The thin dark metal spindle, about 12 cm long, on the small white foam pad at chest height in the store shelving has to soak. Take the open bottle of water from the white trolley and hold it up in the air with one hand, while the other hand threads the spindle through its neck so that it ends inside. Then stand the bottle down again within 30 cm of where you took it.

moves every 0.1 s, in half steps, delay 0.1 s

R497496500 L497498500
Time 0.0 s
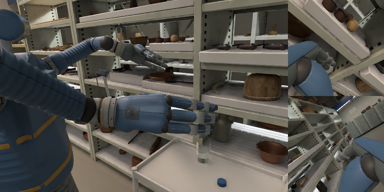C516 R533554400578532554561480423153t526483696i537667699m507668700r478668694e414483314 L523531542580532449457470415154t526517696i537333699m507332700r478331694e403509639

Ri499500500m500497500
Ri496500500m500469498r500484502
Ri493500499m501431477r500434490
Ri492500499m503417440r502408454
Ri494501499m503443434r504425417
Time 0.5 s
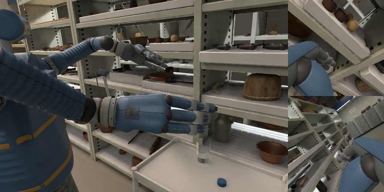C516 R533554400578532554561480423138t526483696i533666698m507627693r478638695e414483314 L523532542580532449457470415154t526517696i537333699m507332700r478331694e403509639

Rm502478456r504468430
Ri499500500m501495484
Rm501499490r500501491
Rt500501500i500499500 Lt500499500i500501500m500501500r500501500
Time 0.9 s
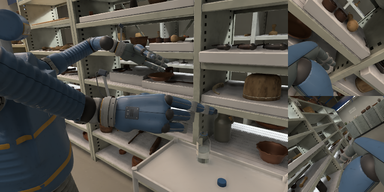C516 R532553400578532554561480423110t527482696i527668697m510571627r482564609e414483314 L523532542580532449457470415154t526517696i537333699m507332700r478331694e403509639

R503490510495498497500t500509502i500491503r500500499 L503512497502502499500t500491502i500509501m500509500r500509500
R512480527486494493500t500515502i500487502 L511540491502504496500t500488501i500513501m500512500r500512500
R522466549477490488500t500513501i500483501 L521574485505508493500t500485501i500513500m500512500r500512500
R532456567467488486500i500489500 L529604479506510492500t500488500i500512500m500512500r500512500
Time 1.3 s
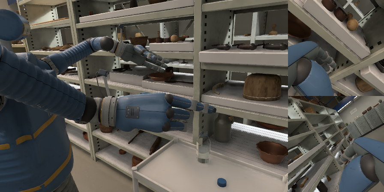C516 R533553401578532554562478424098t526490698i527658700m511570620r482564607e415482315 L524533541579532449457471415141t527509698i537343700m507341700r478340694e404509639

R537450579462486482500i499489500 L534620475508512491500t500488500i500512500m500512500r500512500
R538444583459484479500i500488500 L534628472508514491500t500495500i500506500m500511500r500511500e544566487
R538442583459484479500t500504498i500489500 L532630473508514491500t500495500i500504500m500505500r500505500
R536442582459484479500t500511500i500489500 L534630472508514491500t500499500i500501500m500499500r500503500
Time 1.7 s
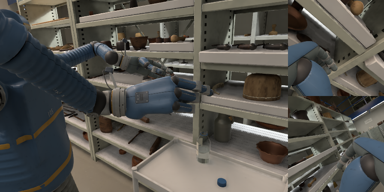C516 R539546413577536553564458436080t527499698i526640700m511570620r482564607e422474327 L530551537578531445450477417111t527494698i537358700m507356700r478356694e409517638

R538442583459484479500t500512500i500488500 L534630472508512491500t500493500i500505500m500501500
R539442582459484479500t500512500i500489500 L535632471508512491500t499498500i500501500m500502500
R539444582459482479500t500511500i500488500 L535632471508512491500t500494500i500504500m500503500e549574472
R536444582459482479500t500511500i500488500 L535632471508512491500t500501500i500499500
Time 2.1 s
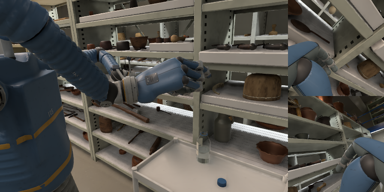C516 R546537426576539551563437454060t527512698i527625700m511570620r482564607e426465340 L536573532575529440442485420104t527489698i537361700m507358700r478358694e416528636

R533444584459484479500t500511500i501488500 L534630472508512494500t500502500
R531444584458484478500t500511500i501487500 L533630470509512492500
R527444586458484478500t500511500i501489500 L534630472509512492500i500499500
R524446589459484479500t500511500i501494500 L535630471509512492500e545580455
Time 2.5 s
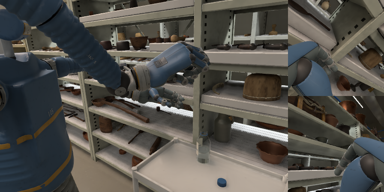C516 R552530438576543550560424474040t527524698i527612700m511570620r482564607e428458353 L542592528572528437436491424104t526490698i537361700m507360700r478358694e423539631

R522446589459484479500t500513500i500497500 L532620473508512494500
R517448590459484479500t500513500i500499500 L528606477508510494500
R514448592459484479500t500502499i500496499r500500499 L519576482
R510448593461484478500t500507498i501490497m500500496r500501496 L509542490
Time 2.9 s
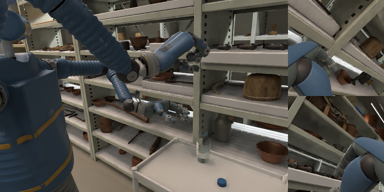C516 R557521455576546546550414503019t527542698i528603700m511570620r482564607e428452366 L548615522568527432429498429105t526490698i537360700m507360700r478359694e428552625

R505450597461484478500t500501500i500498500m499500500r500501500
R502452597461486478500t501509499i501495499m500500498r500500499
R496454599459486479500t501514497i502489497m500500495r500500495 L497496497501500502500
R493456602458486478500t499500501i499505501m500500502r500499501
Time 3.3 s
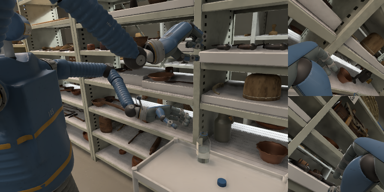C516 R559514471578547542538412528011t527547697i529598699m511570618r482565605e426447380 L550620521568527431429500430105t526490698i537360700m507360700r478359694e430555623

R490456604459484479500m500500503
R486458605459484479500t499493502
R482458606459484479500m500500501
R477460607458486478500
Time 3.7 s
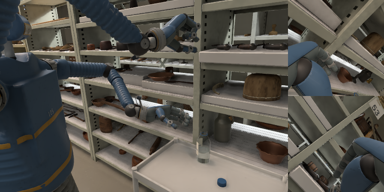C516 R559508486579548538527417549011t526548698i529601700m511570619r482564606e423442394 L550620521567527431429500430105t526490698i537360700m507360700r478359694e430555623

R473462611460486476500
R468462615461486478500
R464464616461486478500
R464464616459484479500
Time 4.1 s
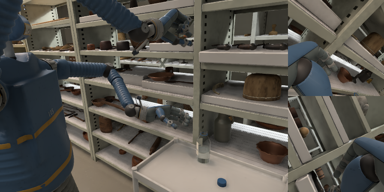C516 R556502507582547532511431571013t526547698i528602700m511570619r482564606e417440409 L550620521567527431429500430105t526490698i537360700m507360700r478359694e430554623

R462464614459484479500
R462464614459484479500
R462464614461484478500e508516553
R462464614461484478500e528522531
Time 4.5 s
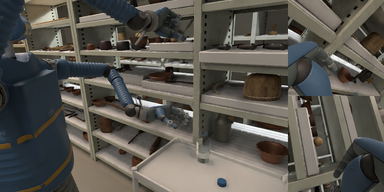C516 R550497527585545528497450586013t526547698i528602700m511570619r482564606e412439421 L550620521567527431429500430105t526490698i537360700m507360700r478359694e431554622

R461464616461484478500e548530514
R462464614461484478500e571542501
R465466605465484480500
R470468590469486481500
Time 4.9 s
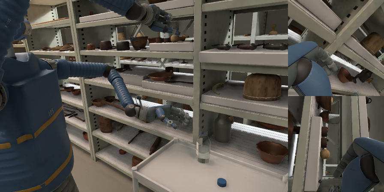C516 R545493547588541525485474595013t526547698i528602700m511570619r482564606e415441426 L550620521567527431429500430105t526490698i537360700m507360700r478359694e431554622

R480470558481490487500
R490476526
L497496497
R496492495503496497500
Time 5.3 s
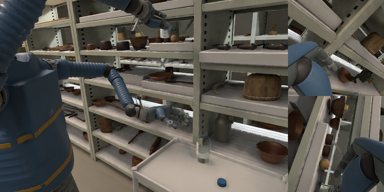C516 R541489559590538522480490597013t526547698i528602700m511570619r482564606e426448424 L550620521567527431429500430105t526490698i537360700m507360700r478359694e431554622

hold
hold
R496498498 L499498498
hold
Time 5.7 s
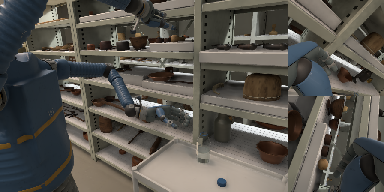C516 R541488560590537524478490597013t526547698i528602700m511570619r482564606e427449423 L550620521567527431429500430105t526490698i537360700m507360700r478359694e431554622

L499494496
hold
hold
L497494497
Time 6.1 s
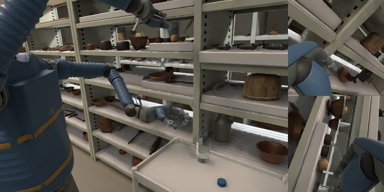C516 R542488560590537524478490597013t526547698i528602700m511570619r482564606e427449423 L550620521567527431429500430105t526490698i537360700m507360700r478359694e431554622

hold
hold
R497502497t500501500i500499500 L499500496i500501500m500501500r500501500
R511512501t500503500i500498500 L513514484t500498500r500503500
R530528509500502500500t501506499i501494499m500500497r500501497 L528534469t500491500i500505500m500502500
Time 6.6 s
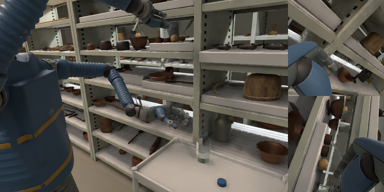C516 R542488560590537524478490597012t526548698i528602700m511570619r482564606e427449423 L550620521567527431429500430104t526490698i537360700m507360700r478359694e431554622

R557546515501504502500t500501500i500499500m499500500r500500501 L549556449t500498500i500502500m500501500
R573560520501504502500i500501500m500500501 L560572437t500492500i500506500m500504500
R582556520502504499500m500500502r500500502 L565576431t500503500i500499500m500501500
R581548519502504499500 L565574428e553562404
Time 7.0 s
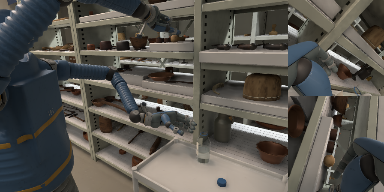C516 R549494562590538523480490597008t526550698i529600700m511570619r482564606e435456426 L556628514567527431428500431096t527485698i537364700m507362700r478361694e437559614

R574532517t500499500 L560560432
R568518513 L554548437
R565510509 L549534444
R560506507 L547524448
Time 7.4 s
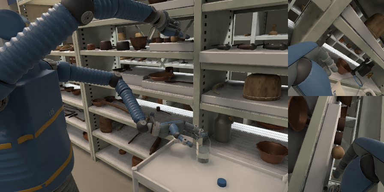C516 R564502566590539521482490598010t526549698i529600700m511570620r482565607e447471431 L568640502567526430428500431099t526488698i537363700m507362700r478361694e445569600

R555504504 L544520453
R547502503 L538516458
R531500500 L525510471
hold
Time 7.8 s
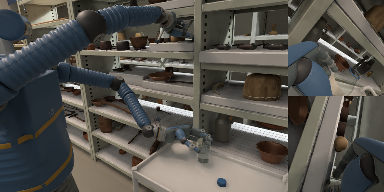C516 R573503567590539521482490598010t526549698i529600700m511570620r482565607e454485435 L575644495567527431428500431099t526488698i537363700m507362700r478361694e450572589

hold
R492494496
hold
L499496498
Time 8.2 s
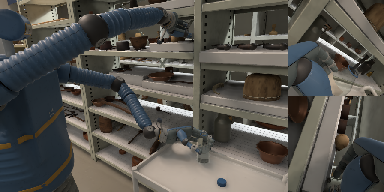C516 R576503568590538521481489598010t526549698i529600700m511570620r482565607e455488437 L577645493567527431429500430099t526488698i537363700m507362700r478361694e451573586

R489498493 L495498497t500496500i500505500m500505500r500505500
R481500490500500497500 L489498496503500500500
R477504488 L486498496t500496500i500505500m500505500r500505500
R479512487 Lt500496500i500505500m500505500r500505500
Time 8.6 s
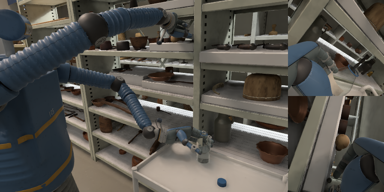C516 R575504567590537521481489598010t526549698i529600700m511570620r482565607e455487436 L576645493567528431429500430092t527484698i537367700m507367700r478366694e451573586

R482518491 Lt500496500i500505500m500505500r500505500
R491520495 Lt500496500i500505500m500505500r500505500
R492516496 Lt500496500i500505500m500505500r500505500
Lt500496500i500505500m500505500r500505500
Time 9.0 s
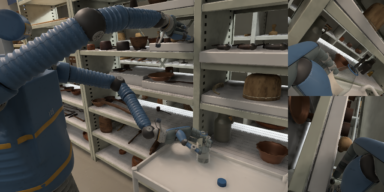C516 R574507567591536521481489598010t526549698i529600700m511570620r482565607e454484433 L575645493567528432429501430081t527480698i537373700m507373700r478372694e451573587

Lt500496500i500505500m500505500r500505500
L497496500t500496500i500505500m500505500r500505500
Rt503499501 Lt500496500i500505500m500505500r500505500
R492500496 Lt500495500i500505500m500505500r500505500
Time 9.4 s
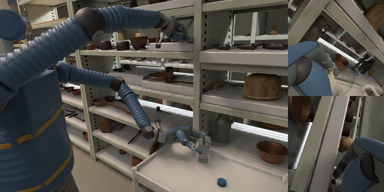C516 R574507567591536521481490598010t524549698i529600700m511570620r482565607e454483433 L575645493567528432429501430069t527475698i537380700m507379700r478379694e451573587

Rt504499501 Lt499500500i500505500m500499500r500505500
Lt500493499i500503499m500501499r500505500
Rt504499500 L497496497t501484498i500506499m500504499r500502500
Rt505499500 Lt501476496i500510498m500506498r500503499
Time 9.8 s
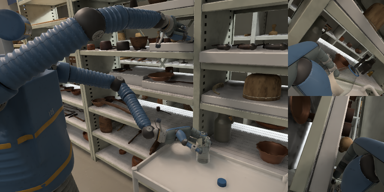C516 R574507566591536521481490598010t525549698i529600700m511570620r482565607e454483434 L575645493567528432429501430066t527474698i537383699m507381699r478383694e451573587

Lt501478497m500505499
Lt500477497i500513498m500507499
Rt505498501
R492502496
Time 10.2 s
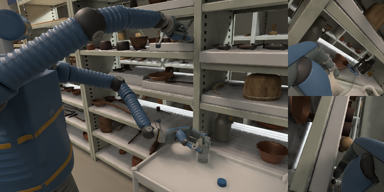C516 R574507566591536521481490598010t525549698i529600700m511570620r482565607e454483434 L575645493567528432429501430063t527472698i537383700m507382699r478383694e451573587

Lt500477496
Rt503504500i500497500
Rt502505500i500496500
Rt501506500i500496500
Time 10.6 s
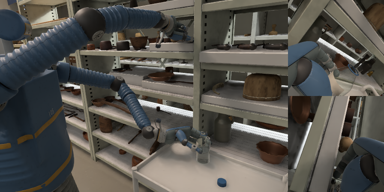C516 R574507566591536521481490598008t525550698i529599700m511570620r482565607e454483434 L575645493567528432429501430063t527472698i537383700m507383699r478383694e451573587

Rt501506500i500496500
Rt502506500i501496500
Rt502506500i500495500
Rt502506500i500495500 L496494498
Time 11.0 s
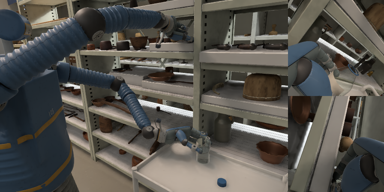C516 R574507566591537521481490598001t524556698i529595700m511570620r482565607e454483434 L575645493567528432429501430063t527472698i537383700m507383699r478383694e451573587

Rt502503499i500498499
Rt503506498i501495498m500500497r500500497
Rt503509497i502492497m500499495r500500495 L499496498
Rm500499495r500500495
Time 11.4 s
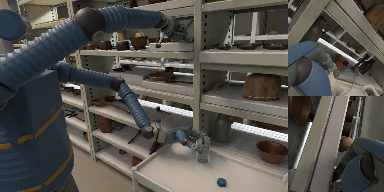C516 R574507566591537521481490598000t525558698i529594700m511570618r482565605e454483434 L575645493567528432429501430063t527472698i537383700m507382700r478383694e451572587

Ri501491498m500500495r500500495
Rm500500495r500500495
Rm500500495r500501495
Rm500500495r500501496
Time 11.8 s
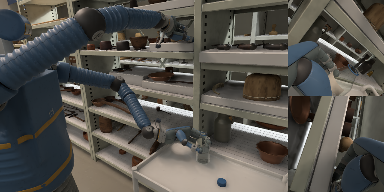C516 R574507566591537521481490598000t525559698i529593700m511570611r482565598e454483433 L575645493567528432429501430063t527472698i537383700m507382700r478383694e451572587

Rm500500495r500501496
Rm500500495r500501496
R492496496m500500495r500501497 L499486498
R492486496m500501496r500502498 L499472498
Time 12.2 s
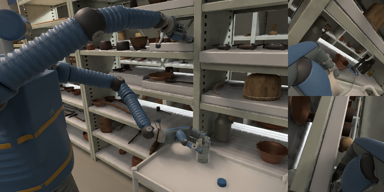C516 R574507567591537521481490598000t525558698i529593700m511570605r482566592e454483433 L575645493567528432429501430063t527472698i537383700m507382700r478383694e451572587

R483476488 L497444497e502480512
R465470477t502507498i501493497m500502499r499502498 L496416495
R443470459t501504499i501495498m500501500r500501500 L483400488500502500500
R421478446t501505499m500500501r500500501e453408456 L463400481500508500500
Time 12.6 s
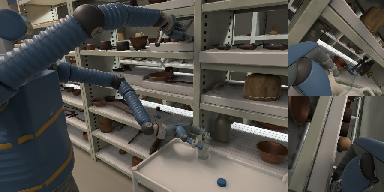C516 R572505565591537521481489598000t525558698i529593700m511572601r481569590e453481432 L575637493568528432429500430063t527472698i537383700m507382700r478383694e451569589

R415490438t502505499i501495499e428394469 L447416474500512500500
R419500437t501504499r500500499e411398496 L438440469499514498500
R426504442t500499501i499502501m499499518r500496515e409416513 L438458469499514498500
R428506438t500500501i500500501e411428512 L434468464499516498500
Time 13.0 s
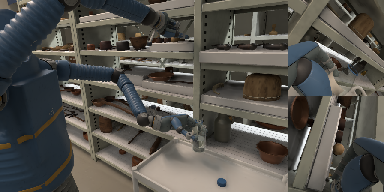C516 R560502555591535523480488597000t527564697i531588699m511571603r481568591e438459427 L567625490564529429426500433063t527472698i537383700m507382700r478383694e450560595

R424506428t500501501i500499501m500500512 L426466460499516498500
R421504420t500503501i500497501 L415464454499518498500
R427502431t500502500i500496500 L416464455499518498500
R451502457t500502499i500497499 L442474470
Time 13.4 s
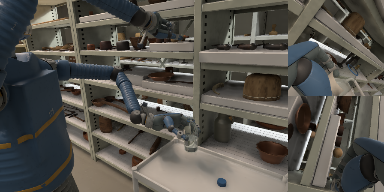C516 R549502543591535523480488597000t527564698i530588701m511570619r481565606e417444430 L554620483558528424420500440063t527472698i537383700m507382700r478383694e448557600

Rt500507498i501493498m500500497r500500497
Rt500505499i500496499m500499495r500500495 L492496494
Rm500499495r500500495
R496498498m500500495r500501496
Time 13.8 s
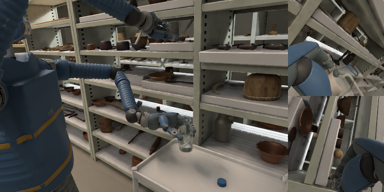C516 R545503539591536522481489598000t526565698i530586700m511570616r481565603e412441428 L549618480555528421418500443063t527472698i537383700m507382700r478383694e447556602

Rm500501496r500501497 L496492498500502500500
Ri501497499r500501498
hold
Rt500503499m500500499
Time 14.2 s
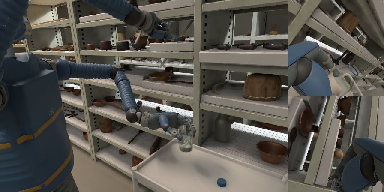C516 R545503539591537521481490598000t526565698i530587701m511570611r481566599e412440428 L549618480554528421417500444063t527472698i537383700m507382700r478383694e447555602

R500498500 L499496498
R513496515t500498499i500501499m500500502r500500501
R527496535t500489499i499511500m500500506r500499505
R545496561t500484500i498515500m500500509r500499508
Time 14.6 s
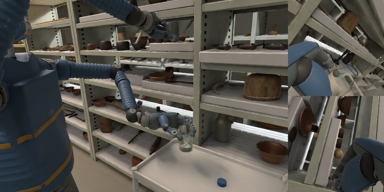C516 R546503541591537521481490598000t526563698i531588700m511570612r481566599e413441428 L549618480554528421417500444063t527472698i537383700m507382700r478383694e447555602

R559498578r500499506
R564496580
R567494572e658630483
R564492556e648640487
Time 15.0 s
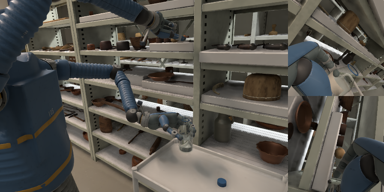C516 R556503554590538520482491598011t526549698i529601700m511570620r481565606e428451429 L549618481554528421418500443063t527472698i537383700m507382700r478383694e447555602

R561492543e629642499
R557494531e601632512
R546498524e579616523 L497494500
R530498514e555586519
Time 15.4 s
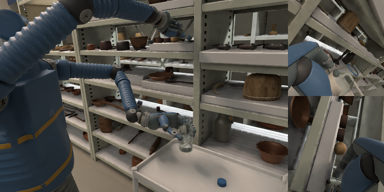C516 R565503561590538519483491598011t526548698i529602700m511570620r481565606e447470428 L549618480554528421417500444063t527472698i537383700m507382700r478383694e447555602

R514498507503498497500e534560516
Re522538511
R493496498 L497496497
R492498496 L497496497
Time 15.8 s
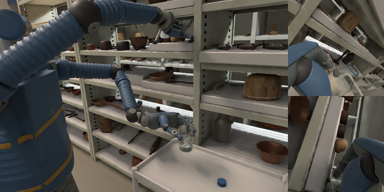C516 R570503564590538521482490598011t526548698i529602700m511570620r481565606e452477430 L549618480554528421417500444063t527472698i537383700m507382700r478383694e447555602

hold
Lm500508498r500503500
hold
R491494495
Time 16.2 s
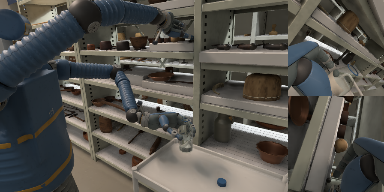C516 R570503564590537521482490598011t526548698i529602700m511570620r481565606e452477430 L549618480554528421417500444063t527472698i537383700m507382700r478383694e447555602

R488492495
hold
hold
hold
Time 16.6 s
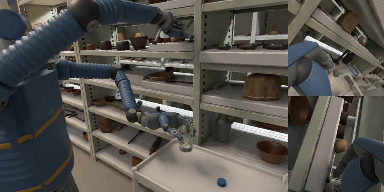C516 R569502564590537521482490598011t526548698i529602700m511570620r481565606e451476430 L549618480554528421417500444063t527472698i537383700m507382700r478383694e447555602

hold
R492508496
R492516496
R493526498
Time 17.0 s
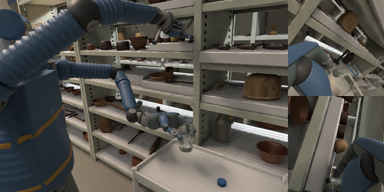C516 R569503564590538521482490598011t526548698i529602700m511570620r481565606e451476430 L549618480554528421417500444063t527472698i537383700m507382700r478383694e447555602

R493526498
R493520498
hold
R492504496501500502500t501500500
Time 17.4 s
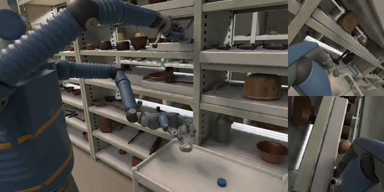C516 R569507564591537521481490598011t525549698i529602700m511570620r481565606e450475430 L549618480554528421417500444063t527472698i537383700m507382700r478383694e447555602

Rt502500500
hold
Rt504500500
Rt503504500i500495500
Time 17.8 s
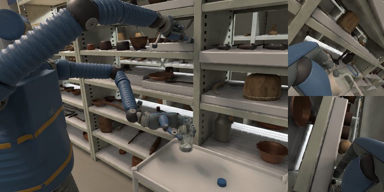C516 R569507564590537521481489598011t524549698i529602700m511570620r481565606e450475430 L549618480554528421417500444063t527472698i537383700m507382700r478383694e447555602

Rt502504500
Rt502504500i500495500
Rt502505500i500495500
Ri501494500
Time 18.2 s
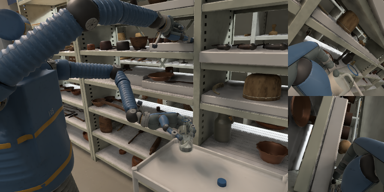C516 R569507563590537521482489598006t524551698i529597700m511570620r481565606e450475430 L549618480554528421417500444063t527472698i537383700m507382700r478383694e447555602

Rt502505500i501493499
Rt502505500i501493499
Rt502505500i501493500
Rt502503499i500496499m500500499
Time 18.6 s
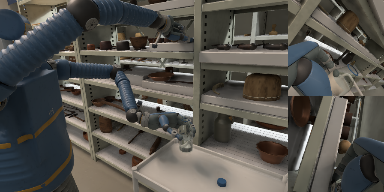C516 R569507564590537521481489598001t524555698i529592701m511570620r481565606e450475430 L549618480554528421417500444063t527472698i537383700m507382700r478383694e447555602

Rt503506498i501494497m500500496r500500497
Rt503509497i502491496m500499495r500500495
Rm500499495r500500495
Rm500500495r500500495
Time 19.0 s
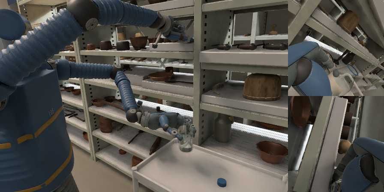C516 R569507564590537521481489598000t525556698i530591700m511570615r481565602e451475430 L549618480554528421417500444063t527472698i537383700m507382700r478383694e447555602

Rm500500495r500501495
Rm500500495r500501495
Rm500500495r500501496
Rm500500495r500501496
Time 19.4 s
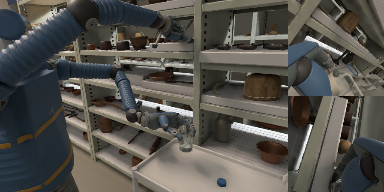C516 R569507564590537521481489598000t525556697i530591700m511570609r481566596e451475430 L549618480554528421417500444063t527472698i537383700m507382700r478383694e447555602

Rm500500495r500501496
hold
R492496496m500501497r500502498
R492492496
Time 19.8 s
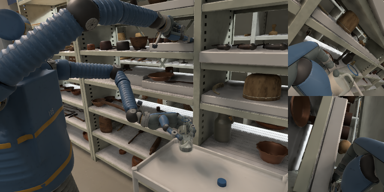C516 R569507564590537521481489598000t525556697i530591700m511570603r481567592e451475430 L549618480554528421417500444063t527472698i537383700m507382700r478383694e447555602

R492486496
R492482496t502507499i501492498m500501499r500501499
R493478495t501504499i500495498m500501500r500501500
R493478495t501504499i500496499m500500503r500499502
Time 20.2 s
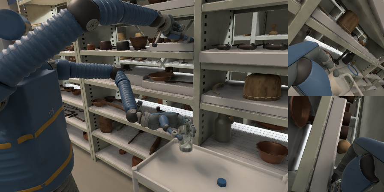C516 R569506564590538521482489598000t525556698i530590700m511572602r481569590e451476430 L549618480554528421417500444063t527472698i537383700m507382700r478383694e447555602

Ri500495499m500499504r500498504
Rt501505499i501494499
Rt501504499i501495498r500500501
Rt501502499i501498499m500500501r500500501
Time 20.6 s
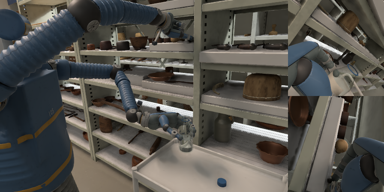C516 R569504564590538521482489598000t526559697i530586699m511571605r481567594e451476429 L549618480554528421417500444063t527472698i537383700m507382700r478383694e447555602

Rt500502500i500498500
Rt500503500i500498500m500500499r500500499
Ri500497499m500501497r500501497
Rt500503499
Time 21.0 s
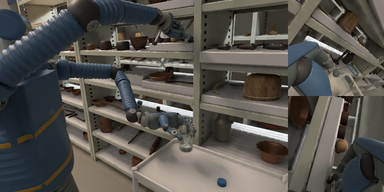C516 R569504564590538521482489598000t526561697i531584699m511571605r481567593e451476429 L549618480554528421417500444063t527472698i537383700m507382700r478383694e447555602

Rt500501500i500499500m500500499r500500499
Rt500495500i499507501m500497505r500498506
Rt500489501i498514501m500495509r500498508
Rt500489501i498516501m500499509r500499509
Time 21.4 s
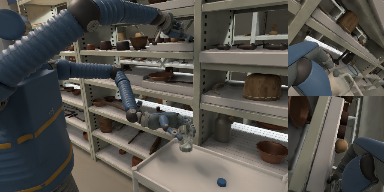C516 R569504564590538521482489598000t526559697i530588699m511569607r481566595e451476429 L549618480554528421417500444063t527472698i537383700m507382700r478383694e447555602

Rm500501506r500499509 Lt500478496i499512498m501508497r501504499
Rt500497500m500500504r500499507
Rm499500504
Rm499500504
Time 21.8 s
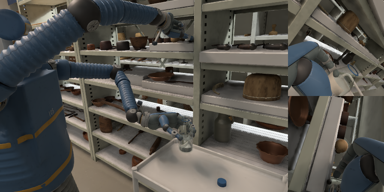C516 R569504564590538521482489598009t526550698i529601700m511569615r481565606e451476429 L549618480554528421417500444063t526473698i536383700m507383699r478383694e447555602

Rm500501503
Rm500501502
hold
hold
R493496495500504503500
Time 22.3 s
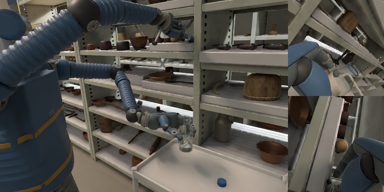C516 R569504564590538521482489598010t526549698i529602700m511570619r481565607e451476429 L549618480554528421417500444063t526473698i536383700m507383699r478383694e447555602

R493498495499506508500
R493500495499508511500
R495504497497506513500
R495506497498506510500
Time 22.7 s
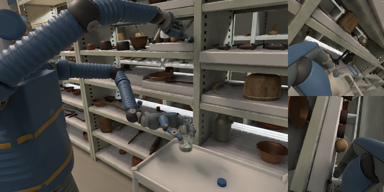C516 R569504563589542518485489598010t526549698i529602700m511570619r481565607e451476431 L549618480554528421417500444063t526473698i536383700m507383699r478383694e447555602

R495506497
R495506497500504503500
R495504497
hold
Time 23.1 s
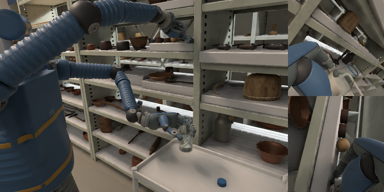C516 R569506563588546516488489599010t526549698i529602700m511570619r481565607e451478433 L549618480554528421417500444063t526473698i536383700m507383699r478383694e447555602

R495500497
hold
R495498497501500502500
Rt502499501
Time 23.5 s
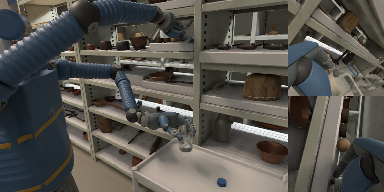C516 R569506563588546515488490599010t525549698i529602700m511570619r481565607e451478433 L549618480554528421417500444063t526473698i536383700m507383699r478383694e447555602

hold
R493498495500500500500
Rt501505500i500495500
Rt501506500
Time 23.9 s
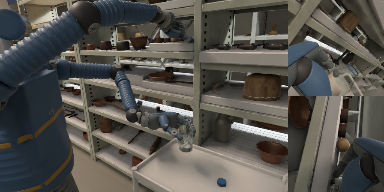C516 R569506563587546515488489599010t525549698i529601700m511570619r481565607e451478433 L549618480554528421417500444063t526473698i536383700m507383699r478383694e447555602

Rt501506500i500494500
Rt502506500i501494500
Rt502506500i501494500
Rt501506500i501494500
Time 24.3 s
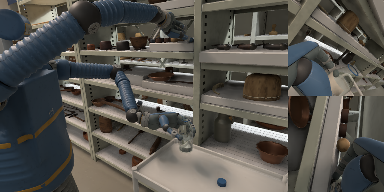C516 R569506563587546515488490599001t525555698i529595700m511570619r481565607e451478433 L549618480554528421417500444063t526473698i536383700m507383699r478383694e447555602

Rt501503499i500497499
Rt502505498i501495498m500500498r500500497
R495498497t502509497i501492497m500499495r500500495
Rt502506498i501494498m500499495r500500495
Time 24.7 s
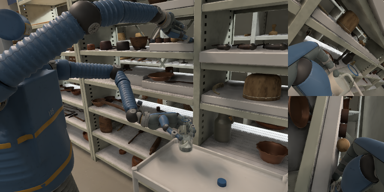C516 R569506563587546515488490599000t525557698i529592700m511570619r481565606e451478433 L549618480554528421417500444063t526473698i536383700m507383699r478383694e447555602

Rt502507498i501493498m500500495r500500495
Rm500500495r500500495
Rt502509497i501492497m500500495r500501496
Rm500500495r500501496
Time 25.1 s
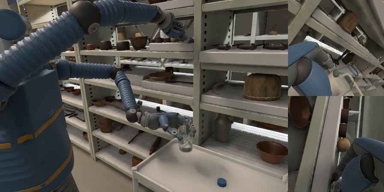C516 R569506563587546515488490599000t525558698i530592700m511569611r482565598e451478433 L549618480554528421417500444063t526473698i536383700m507383699r478383694e447555602

Rt502508498m500500495r500501496
Rt502507498i501493498m500500495r500501496
Rt502508498i501492498m500501496r500501496
R495500497m500501497r500502497
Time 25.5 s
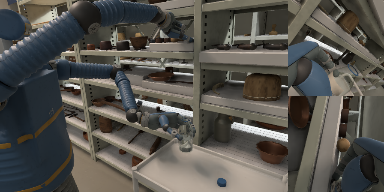C516 R569507563587546515488490599000t525558698i530592700m511570605r481567593e451478433 L549618480554528421417500444063t526473698i536383700m507383699r478383694e447555602

R495502497m500502497
R492502496
R489500493
R485498492
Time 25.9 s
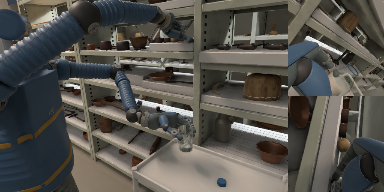C516 R569507563587546515488489599000t525558698i530592700m511572601r481569590e451478433 L549618480554528421417500444063t526473698i536383700m507383699r478383694e447555602

R481498490
R477498488
R477500488
hold
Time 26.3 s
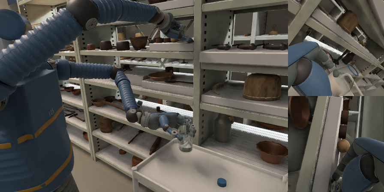C516 R568507562587546515488489599000t525558697i529592700m511572601r481569590e450475432 L549618480554528421417500444063t526473698i536383700m507383699r478383694e447555602

hold
R492500496
hold
hold
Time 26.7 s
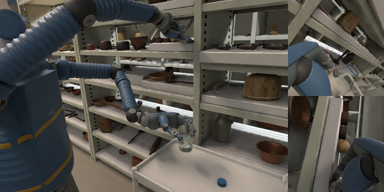C516 R566507561587546515488489599000t525558697i529592700m511572601r481569590e449473431 L549618480554528421417500444063t526473698i536383700m507383699r478383694e447555602

hold
R492500496504500499500t502506499i501493498
R492500496508500501500t502505499i501494498
R492502496511500501500t502504499i501495498m500500501
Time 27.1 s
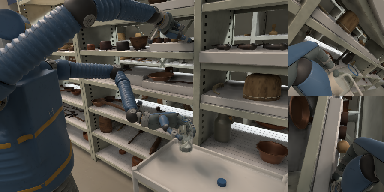C516 R566507561587546516488488599000t525558698i529592700m511572601r481569590e448473431 L549618480554528421417500444063t526473698i536383700m507383699r478383694e447555602

R493504495514500501500m500499502r500500501
R492504496514500501500t503503499m500499503r500499503
R492506496514500501500i500496499m500499503
Rm500500503r500499503
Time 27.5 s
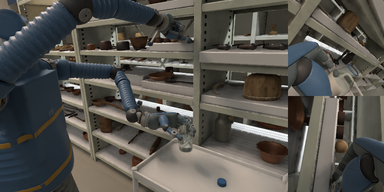C516 R566507561587545519489481597000t523558697i530592700m511571604r481568592e446470430 L549618480554528421417500444063t526473698i536383700m507383699r478383694e447555602

Rt505503500m500500503r500499503
R492504499501500502500m500500503
hold
Rm500500502r500500501
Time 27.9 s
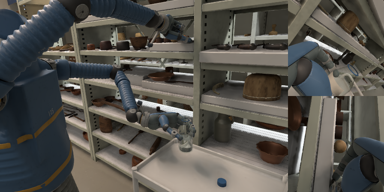C516 R566507561587545520489478597000t523558698i530592700m511571608r481567596e444467431 L549618480554528421417500444063t526473698i536383700m507383699r478383694e447555602

hold
Rt503501500i500498500
Rt500499500i500499500m500500499r500500499 Lt501477496i501511498m500507498r500503499
Rt500498500i500501500
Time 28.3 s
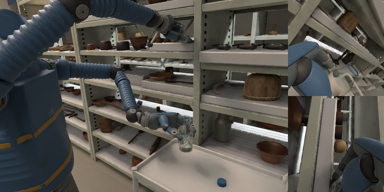C516 R566507561587545520489478597000t522558698i529593700m511571609r481567596e444468431 L549618480554528421417500444063t526473698i536383700m507383699r478383694e447555602

R493504498t501497500i500503499
Rt501496500i499504499
Rt502495501i499504500
Rt502494501
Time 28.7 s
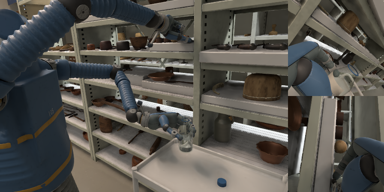C516 R566507561587545520489478597000t521557697i529595699m511571608r481567595e444468431 L549618480554528421417500444063t526472698i537383700m507383699r478383693e447555602

Rt503494501
Rt503495501m500500501r500500501
Rt502499500m500500502r500499502
hold
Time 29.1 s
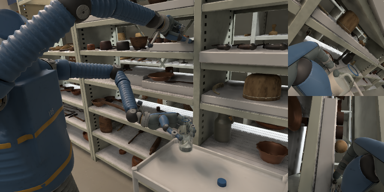C516 R566508561587545520489478597007t523550698i529598700m511571609r481567596e444468431 L549618480554528421417500444063t526472698i537383700m507383699r478383693e447555602

Rr500500501
hold
Rt500501500
Rt499501500
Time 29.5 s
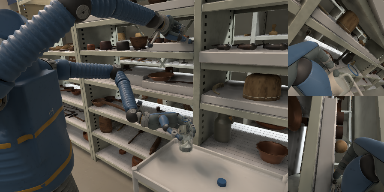C516 R566508561587545520489478597007t524551698i529598700m511571610r481566597e444468431 L549618480554528421417500444063t526472698i537383700m507383699r478383693e447555602

R492498496504502502500
R493498495507504505500
R493498495509506508500t500501500
R495496494509508508500
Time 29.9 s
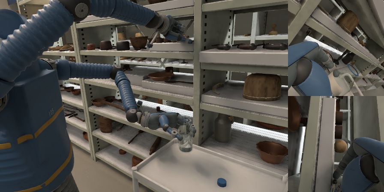C516 R566508561586546521490476597007t523551698i529598700m511571610r481566597e443467432 L549618480554528421417500444063t526472698i537383700m507383699r478383693e447555602

R496498493508508509500
R495496494509508508500
hold
hold
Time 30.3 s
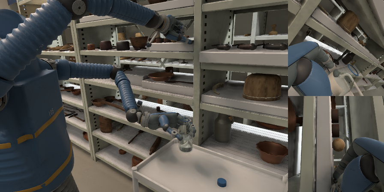C516 R567508560585550519495471596006t523552698i529598700m511571610r481566597e441465434 L549618480554528421417500444063t526472698i537383700m507383699r478383693e447555602

R493498495500502500500t501499500m500499502r500499502
Rt502499500m500499505r500499505
Rm500498506r500499507
Rt502500500m500499505
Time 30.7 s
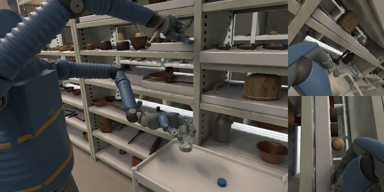C516 R567508560584550519497469595006t524551698i529598700m511570612r482565600e439464435 L549618480554528421417500444063t526472698i537383700m507383699r478383693e447555602

Rt502504500i501495500m499501505r500500504
hold
Rt501504500i501495500
Rt500500501i500495500
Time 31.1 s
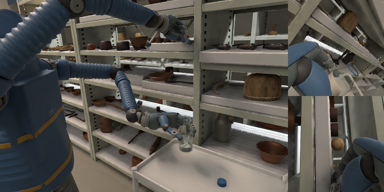C516 R567508560584550519497470595002t526554698i530594700m510570619r482565606e439464436 L549618480554528421417500444063t526472698i537383700m507383699r478383693e447555602

Rt500501500i500498499
Rt501504498i501495498m500500497r500500497
Rt501507498i501494498m501499495r500500495
Ri501494498m501499495r500500495
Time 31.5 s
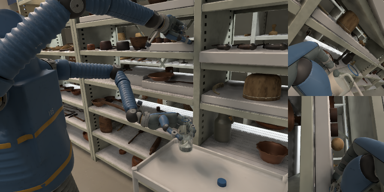C516 R567508560584550519497470595000t527555697i530592700m510570618r482565605e439464436 L549618480554528421417500444063t526472698i537383700m507383699r478383693e447555602

Rt500507498m500500495r500500495
Ri501493498m500500495r500500495
Rt500504499i501496499m500500495r500501496
Rt500502500i501497500m500500495r500501496
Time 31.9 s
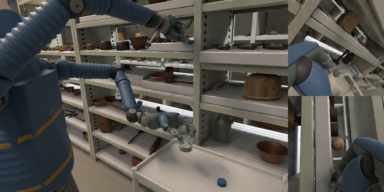C516 R567508560584550519497470595000t527556697i530592700m511570612r482565598e439464436 L549618480554528421417500444063t526472698i537383700m507383699r478383693e447555602

Rm500501496r500502497
Ri500497499m500501498r500501499
Rt500504499i500496498
R493496498m500500499r500500499
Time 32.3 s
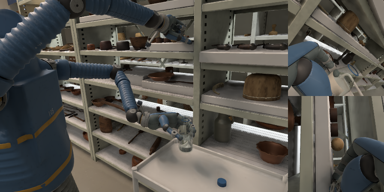C516 R567508560584550519497470595000t527555698i530592700m511571606r482567594e439464436 L549618480554528421417500444063t526472698i537383700m507383699r478383693e447555602

R490492498t500506499i501495499m500500498
R492488496r500501498
R492484496t500504499i500496499r500501500 Lt502477496r500502500
Rt500503499m500500501r500500501
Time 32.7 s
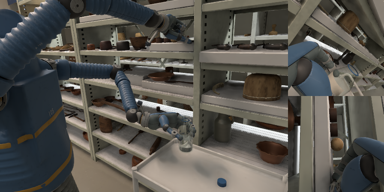C516 R567507560584550518497470595000t527556698i530592700m511571605r481568593e439464435 L549618480554528421417500444063t526472698i537383700m507383699r478383693e447555602

Rm500500502r500499502
Rm500500502
hold
hold
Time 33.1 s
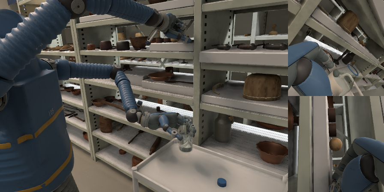C516 R567506560584550518497470595000t527555698i530592700m511571607r482567595e440464434 L549618480554528421417500444063t527472698i537383700m507383699r478383694e447555602

hold
hold
hold
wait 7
R472494492
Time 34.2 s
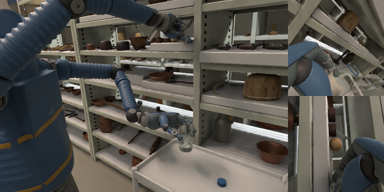C516 R567506560584550519497470595000t527555698i530592700m511571607r482567595e440464434 L549618480554528421417500444063t527472698i537383700m507383699r478383694e447555602

R452490483
R426488470
R410486460t500506498i501495499
R394492453t500507498m500500498r500501498
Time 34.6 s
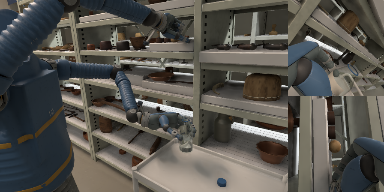C516 R562505558584550520496469595000t527555698i530592700m511571607r482567595e432457436 L549618480554528421417500444063t527472698i537383700m507383699r478383694e447555602

R390496446497502503500t500507498i501493498m500501496r500501497e400436502
R392504436496504511500t500507498i501492497r500501497e433444460 L499496498
R403512427494508521500t500508498m500501497r500501497e474454418
R429520421491510533500e534474375 L488490495500502500500
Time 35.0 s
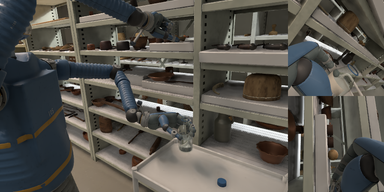C516 R545503550585549520496468595000t527556698i530591700m511572603r481568592e410444439 L549618480554528421417500444063t527472698i537383700m507383699r478383694e447555602

R453528422489510543500e588500349 L477484491500504500500
R477530423488510549500e627530343 L464476488500508500500
R491528424490510550500e639552354 L459472488502508499500
R499528423491510549500e634566376 L454470486502510499500
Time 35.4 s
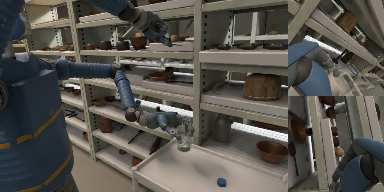C516 R536508538577563513506472596000t527557698i530592700m511572602r481569590e413439421 L547616480553528420417500445063t527472698i537383700m507383699r478383694e447554603

R500528422492510550500e620570403 L453470484500512500500
R500530422492512550500e603570430 L453468484500512500500
R500532422492512550500 L453470484500512500500
R501534423493512548500 L453472484500512500500
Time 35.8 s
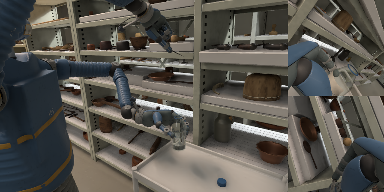C516 R535514526558581505519481596000t526557698i530592700m511572602r481569590e429446403 L540613478549528418414500449063t527472698i537383700m507383699r478383694e445551607

R503534425493512548500 L459474485500510500500
R504534424493512548500 L471478490
R504536424491512549500 L484486493
R504538424490512547500
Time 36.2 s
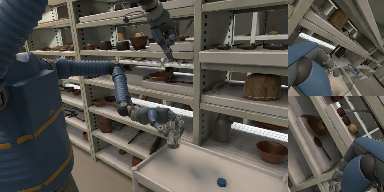C516 R534522512531595497530493595000t526557698i530592700m511572602r481569590e438454398 L532608475544529415411500454063t527472698i537383700m507383699r478383694e444548609

R504538424490512547500 L497496497
R504538424490512547500 L499496498499502498500
R503538422490514547500
R503540422490514547500
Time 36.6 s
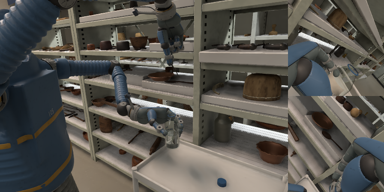C516 R534528501508599492536505593000t526557698i530592700m511572602r481569590e446462398 L531608475543529415411500455063t527472698i537383700m507383699r478383694e443548609

R503542422490514547500
R503544422490512547500
R502550421490512547500
R501562426490510545500
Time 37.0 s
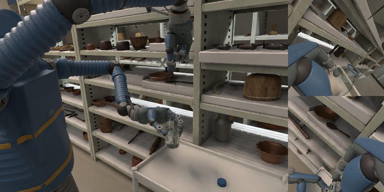C516 R534535487478597488540521589000t526557698i530592700m511572602r481569590e454472401 L531608475543528414411501455063t527472698i537383700m507383699r478383694e443549610

R499574433489510540500
R497576453492506528500
R494570471
R494548487
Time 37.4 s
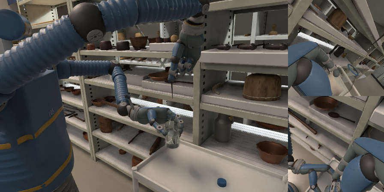C516 R533546477455588486539533586000t526557698i530592700m511572602r481569590e461485404 L531608475543528414411501455063t527472698i537383700m507383699r478383694e443549610

R494524492 L496494498
R496506495497500500500
hold
Rt500505499i501495499m500500499
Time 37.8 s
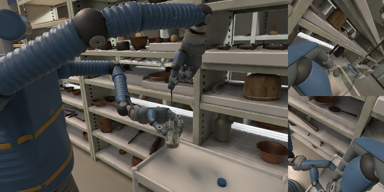C516 R533552475453587485538536585000t526557698i530592700m511572602r481569590e463488404 L531608475543528414411501455063t527472698i537383700m507383699r478383694e443549610

Rt500503499i500497500m500499501r500500501
R493498495m500499503r500499503
Rm500499504r500498504
Rm500499504
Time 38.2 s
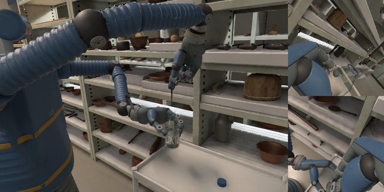C516 R533552475453587484538536585000t526556698i529593701m511571603r481568591e463488405 L531608475543528414411501455063t527472698i537383700m507383699r478383694e443549610

hold
R497504500
R498516504m500500501r500500502
R498532507e517544517
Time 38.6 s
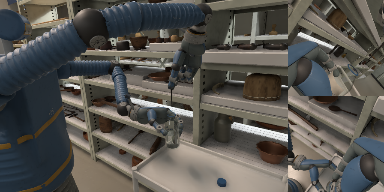C516 R533552475453587484538536585000t526556698i529593701m511570607r481567594e463488404 L531608475543528414411501455063t527472698i537383700m507383699r478383694e443549610

R497544505
R496552501
R495556497
R494560492
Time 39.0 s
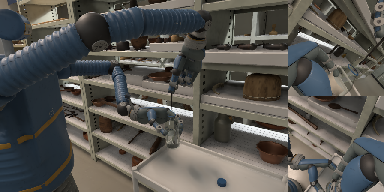C516 R534559477453587484538537585000t526556698i529593701m511570607r481567596e464491404 L531608475543528414411501455063t527472698i537383700m507383699r478383694e443549610

R492564491502500499500t500504499i501495498r500500499
R493564488t500505499i501494498m500501499r500500498
R494562489t500506499i501494498m500501497r500501497
R494548489t500507498i501494498m500501496r500501497
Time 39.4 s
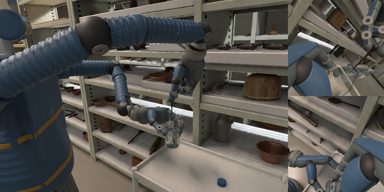C516 R533569476453587484538537585000t526556698i530592700m511571607r481567595e465493400 L531608475543528414411501455063t527472698i537383700m507383699r478383694e443549610

R495530494t500508498i501493498m500500496r500501497
Rt500507498m500500497 Lt500478497i499512498m500508498r501503499
Rr500501498
Rt500504499i501495499
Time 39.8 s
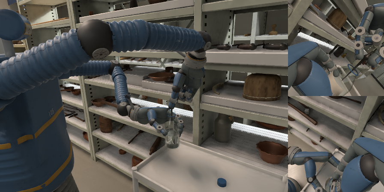C516 R533576475453587484538536585000t526557698i530592700m511572602r481568591e466495398 L531608475543528414411501455063t527472698i537383700m507383699r478383693e443549610

Rt500503499i500497499m500500501r500500501
Rm500499503r500499503
Rm500499504r500498504
Rm499500504
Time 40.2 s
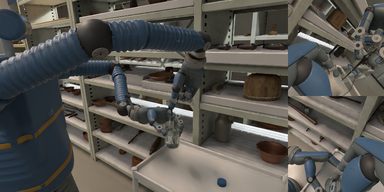C516 R533576475453587484538536585000t526556698i529592700m512571603r481568592e466495398 L531608475543528414411501455064t526473698i536383699m507383699r479383693e443549610

R497496497
hold
hold
hold
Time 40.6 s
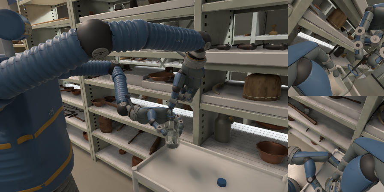C516 R533576475453587484538536585000t526556698i529593700m511571607r481567594e466495398 L531608475543528414411501455064t526473698i536383699m507383699r479383693e443549610

Rt500502499r500500501
Rt500501500i500499500
Rt500499500i500501500r500500499
Rt500498500i500502500r500500499
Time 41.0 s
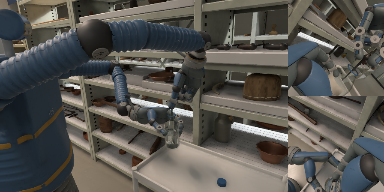C516 R533576475453587484538536585000t526556698i529593700m511571607r481567595e466495398 L531608475543528414411501455064t526473698i536383699m507383699r479383693e443549610

Rt500497500i500503500
Rt500496500i499505500
Rt501495500i499508500m500499505r500499505
Rt500496500m500498506r500498508 Lt502476496i501513498m500508499r499502500
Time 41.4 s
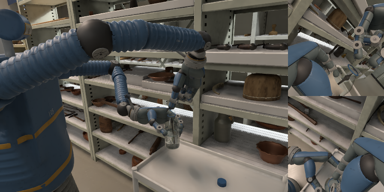C516 R533576475453587484538536585005t526552698i529596700m511571607r481567594e466495398 L531608475543528414411501455064t526473698i536383699m507383699r479383693e443549610

Rt500497500m500498506r500499509
Rm500499505r500499506
Rm500500504r500500504
Rm500501504
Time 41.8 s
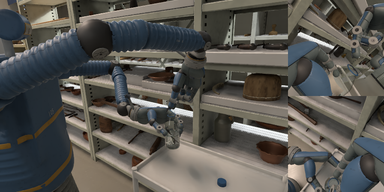C516 R533576475453587484538536585011t526549698i529602700m511569614r481565603e466495398 L531608475543528414411501455063t526473698i537384700m507383700r478383693e443549610

Rm500501503
hold
hold
R491478495 L518506506500496500500
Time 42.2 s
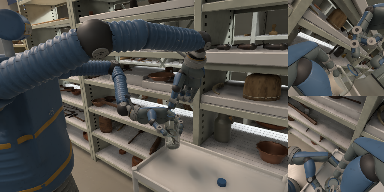C516 R533576475453587484538536585012t526548698i529603700m511570619r481565606e466495398 L531608475543528414411501455063t526473698i537384700m507383700r478383693e443549610

R484458487 L538518515501492502500
R473438473502500493500 L563530526501486502500
R463430458504500486500 L575536531501484502500
R451436442508500478500e454428388 L581538534501482502500e517532468
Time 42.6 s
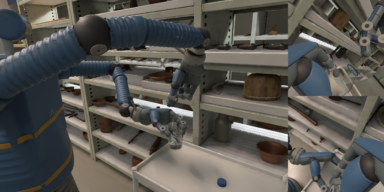C516 R532573474453587484538536585012t526548698i529603700m511570619r481565606e465491396 L535610476545528415412500453063t526473698i537384700m507383700r478383693e444550608

R447442430511502473500 L581538534501482502500
R442450421514502467500 L582540533501480502500
R437452415516500466500 L585540536501478502500
R438454419514500467500 L589544538501478502500
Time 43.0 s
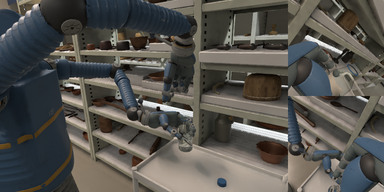C516 R526563466465593487542528586012t526548698i529603700m511570619r481565606e454476374 L549617482552529419416500446063t526473698i537384700m507383700r478383693e446554604

R444458429513500471500 L589546538501478502500
R459470451507500481500 L586548538501478502500
L579554536501478502500
L560562528
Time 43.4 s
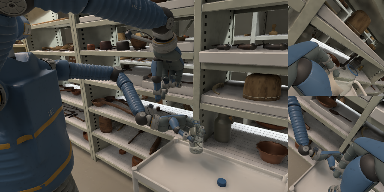C516 R517556452485599496547510588012t526548698i529603700m511570619r481565606e438468352 L566626489561529426423499436063t526473698i537384700m507383700r478383693e449559597

L539568522503488500500e512558449
L517570512503492500500
R496496501 L502562506
L496548501
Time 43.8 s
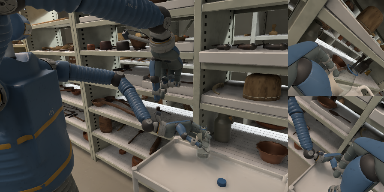C516 R517556451486599496547510588012t526548698i529603700m511570619r481565606e436468350 L575638493565530430427499431063t526472698i537384700m507383700r478383693e451566590

L496534501
L498520501
hold
hold
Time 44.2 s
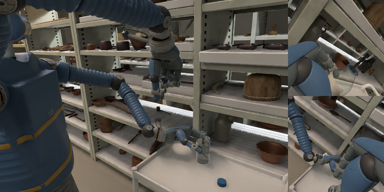C516 R516556451486599496547510588012t526548698i529603700m511570619r481565606e436467350 L575645493566529431428500430063t526473698i537384700m507383700r478383693e451571587

hold
hold
hold
R500498503
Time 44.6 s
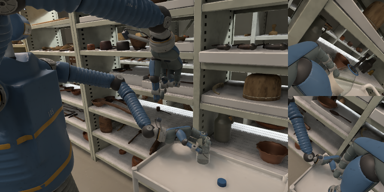C516 R516556451485599496547511588012t526548698i529603700m511570619r481565606e437468350 L575645493567530432428500430063t527473698i537384700m507383700r478383693e451571587

R498498504
hold
hold
hold
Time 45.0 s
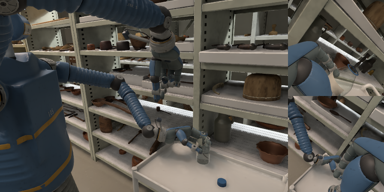C516 R516556452485599496547511588012t526548698i529603700m511570619r481565606e437468351 L575645493567530432428500430063t527473698i537384700m507383700r478383693e451571587

hold
Lt495519499i500491501m500493500r501491501
R498496501 Lt495518499i499490501m501493500r502490501
Lt496518499i499490501m501493500r502491501
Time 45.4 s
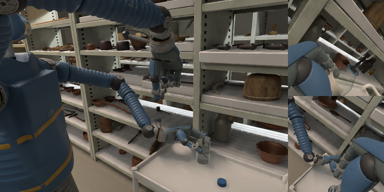C516 R516556452485599496547511588012t526548698i529603700m511570619r481565606e437468351 L575645493567530432428500430064t527473698i537383700m507383700r478383693e451571587

Li500493500m500493500r500493500
L497496500t500498500i501494499m499493500r499493499
Lt500493501i501495499m499493500r498494499
Li500496500m500495500
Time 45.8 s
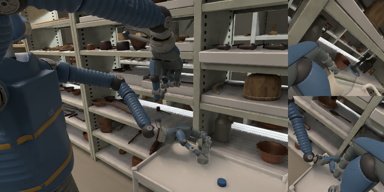C516 R516556452485599496547511588012t526548698i529603700m511570619r481565606e437468351 L575646493567530432428500430094t522491697i537370700m507371700r479369694e451571587

Lt500496500i500498500
Lt500498500r500499500
hold
hold
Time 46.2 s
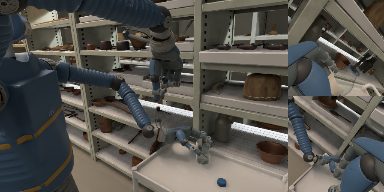C516 R516556452485599496547511588012t526548698i529603700m511570619r481565606e437468351 L575646493567530432428500430092t523484698i537367700m507367700r478366694e451571587

hold
hold
L497496503
hold
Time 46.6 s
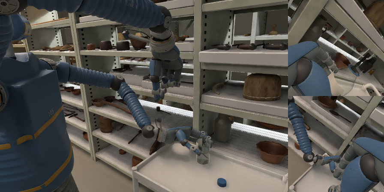C516 R516556452485599496547511588012t526548698i529603700m511570619r481565606e437468351 L575646493566530432428500430091t523484698i537367700m507367700r478365694e451571587

hold
L498496501
hold
hold
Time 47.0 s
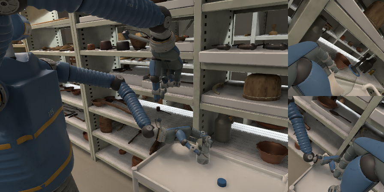C516 R516556452485599496547511588012t526548698i529603700m511570619r481565606e437468351 L575646493566530432428500430091t523484698i537367700m507367700r478365694e451571587

L486490511
L475484523
L459474539
L453468547
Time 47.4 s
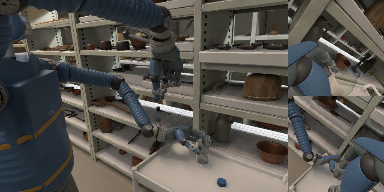C516 R516556452485599496547511588012t526548698i529603700m511570619r481565606e437468351 L574645495567530432429500430091t523484698i537367700m507367700r478365694e450571589

L445458556
L440450560
L434440565e457464583
L434434565e451462585
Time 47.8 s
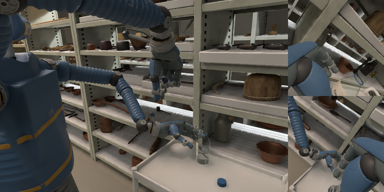C516 R516556452485599496547511588012t526548698i529603700m511570619r481565606e437468351 L566639503567531433429500429091t523484698i537367700m507367700r478365694e446565600

L440436560
L450446549
L467464530
L483480514
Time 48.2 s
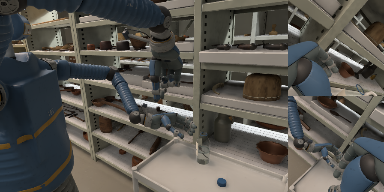C516 R516556452485599496547510588012t526548698i529603700m511570619r481565606e437468351 L556630514567531433429500429091t523484698i537367700m507367700r478365694e438559613

hold
hold
hold
hold
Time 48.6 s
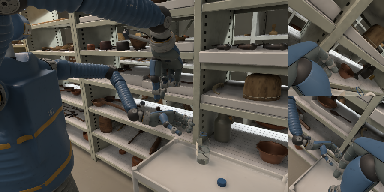C516 R516556452485599496547511588012t526548698i529603700m511570619r481565606e437468351 L554628515567530432429499430091t523484698i537367700m507367700r478365694e436557616

hold
hold
hold
hold
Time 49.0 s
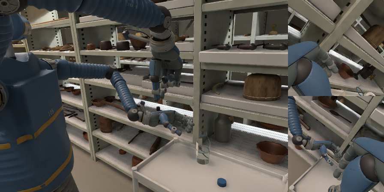C516 R516556452485599496547511588012t526548698i529603700m511570619r481565606e437468351 L554628515567530432428499430091t523484698i537367700m507367700r478365694e436557616

hold
hold
hold
hold
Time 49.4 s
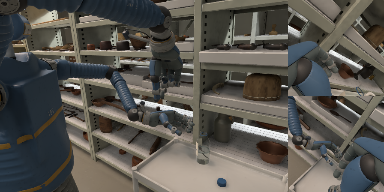C516 R516556452485599496547511588012t526548698i529603700m511570619r481565606e437468351 L554628515567530432428499430091t523484698i537367700m507367700r478365694e436557616

hold
hold
hold
hold
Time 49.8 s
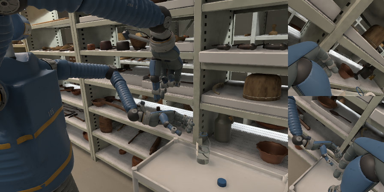C516 R516556452485599496547511588012t526548698i529603700m511570619r481565606e437468351 L554628515567530432428499430091t523484698i537367700m507367700r478365694e436557616

done
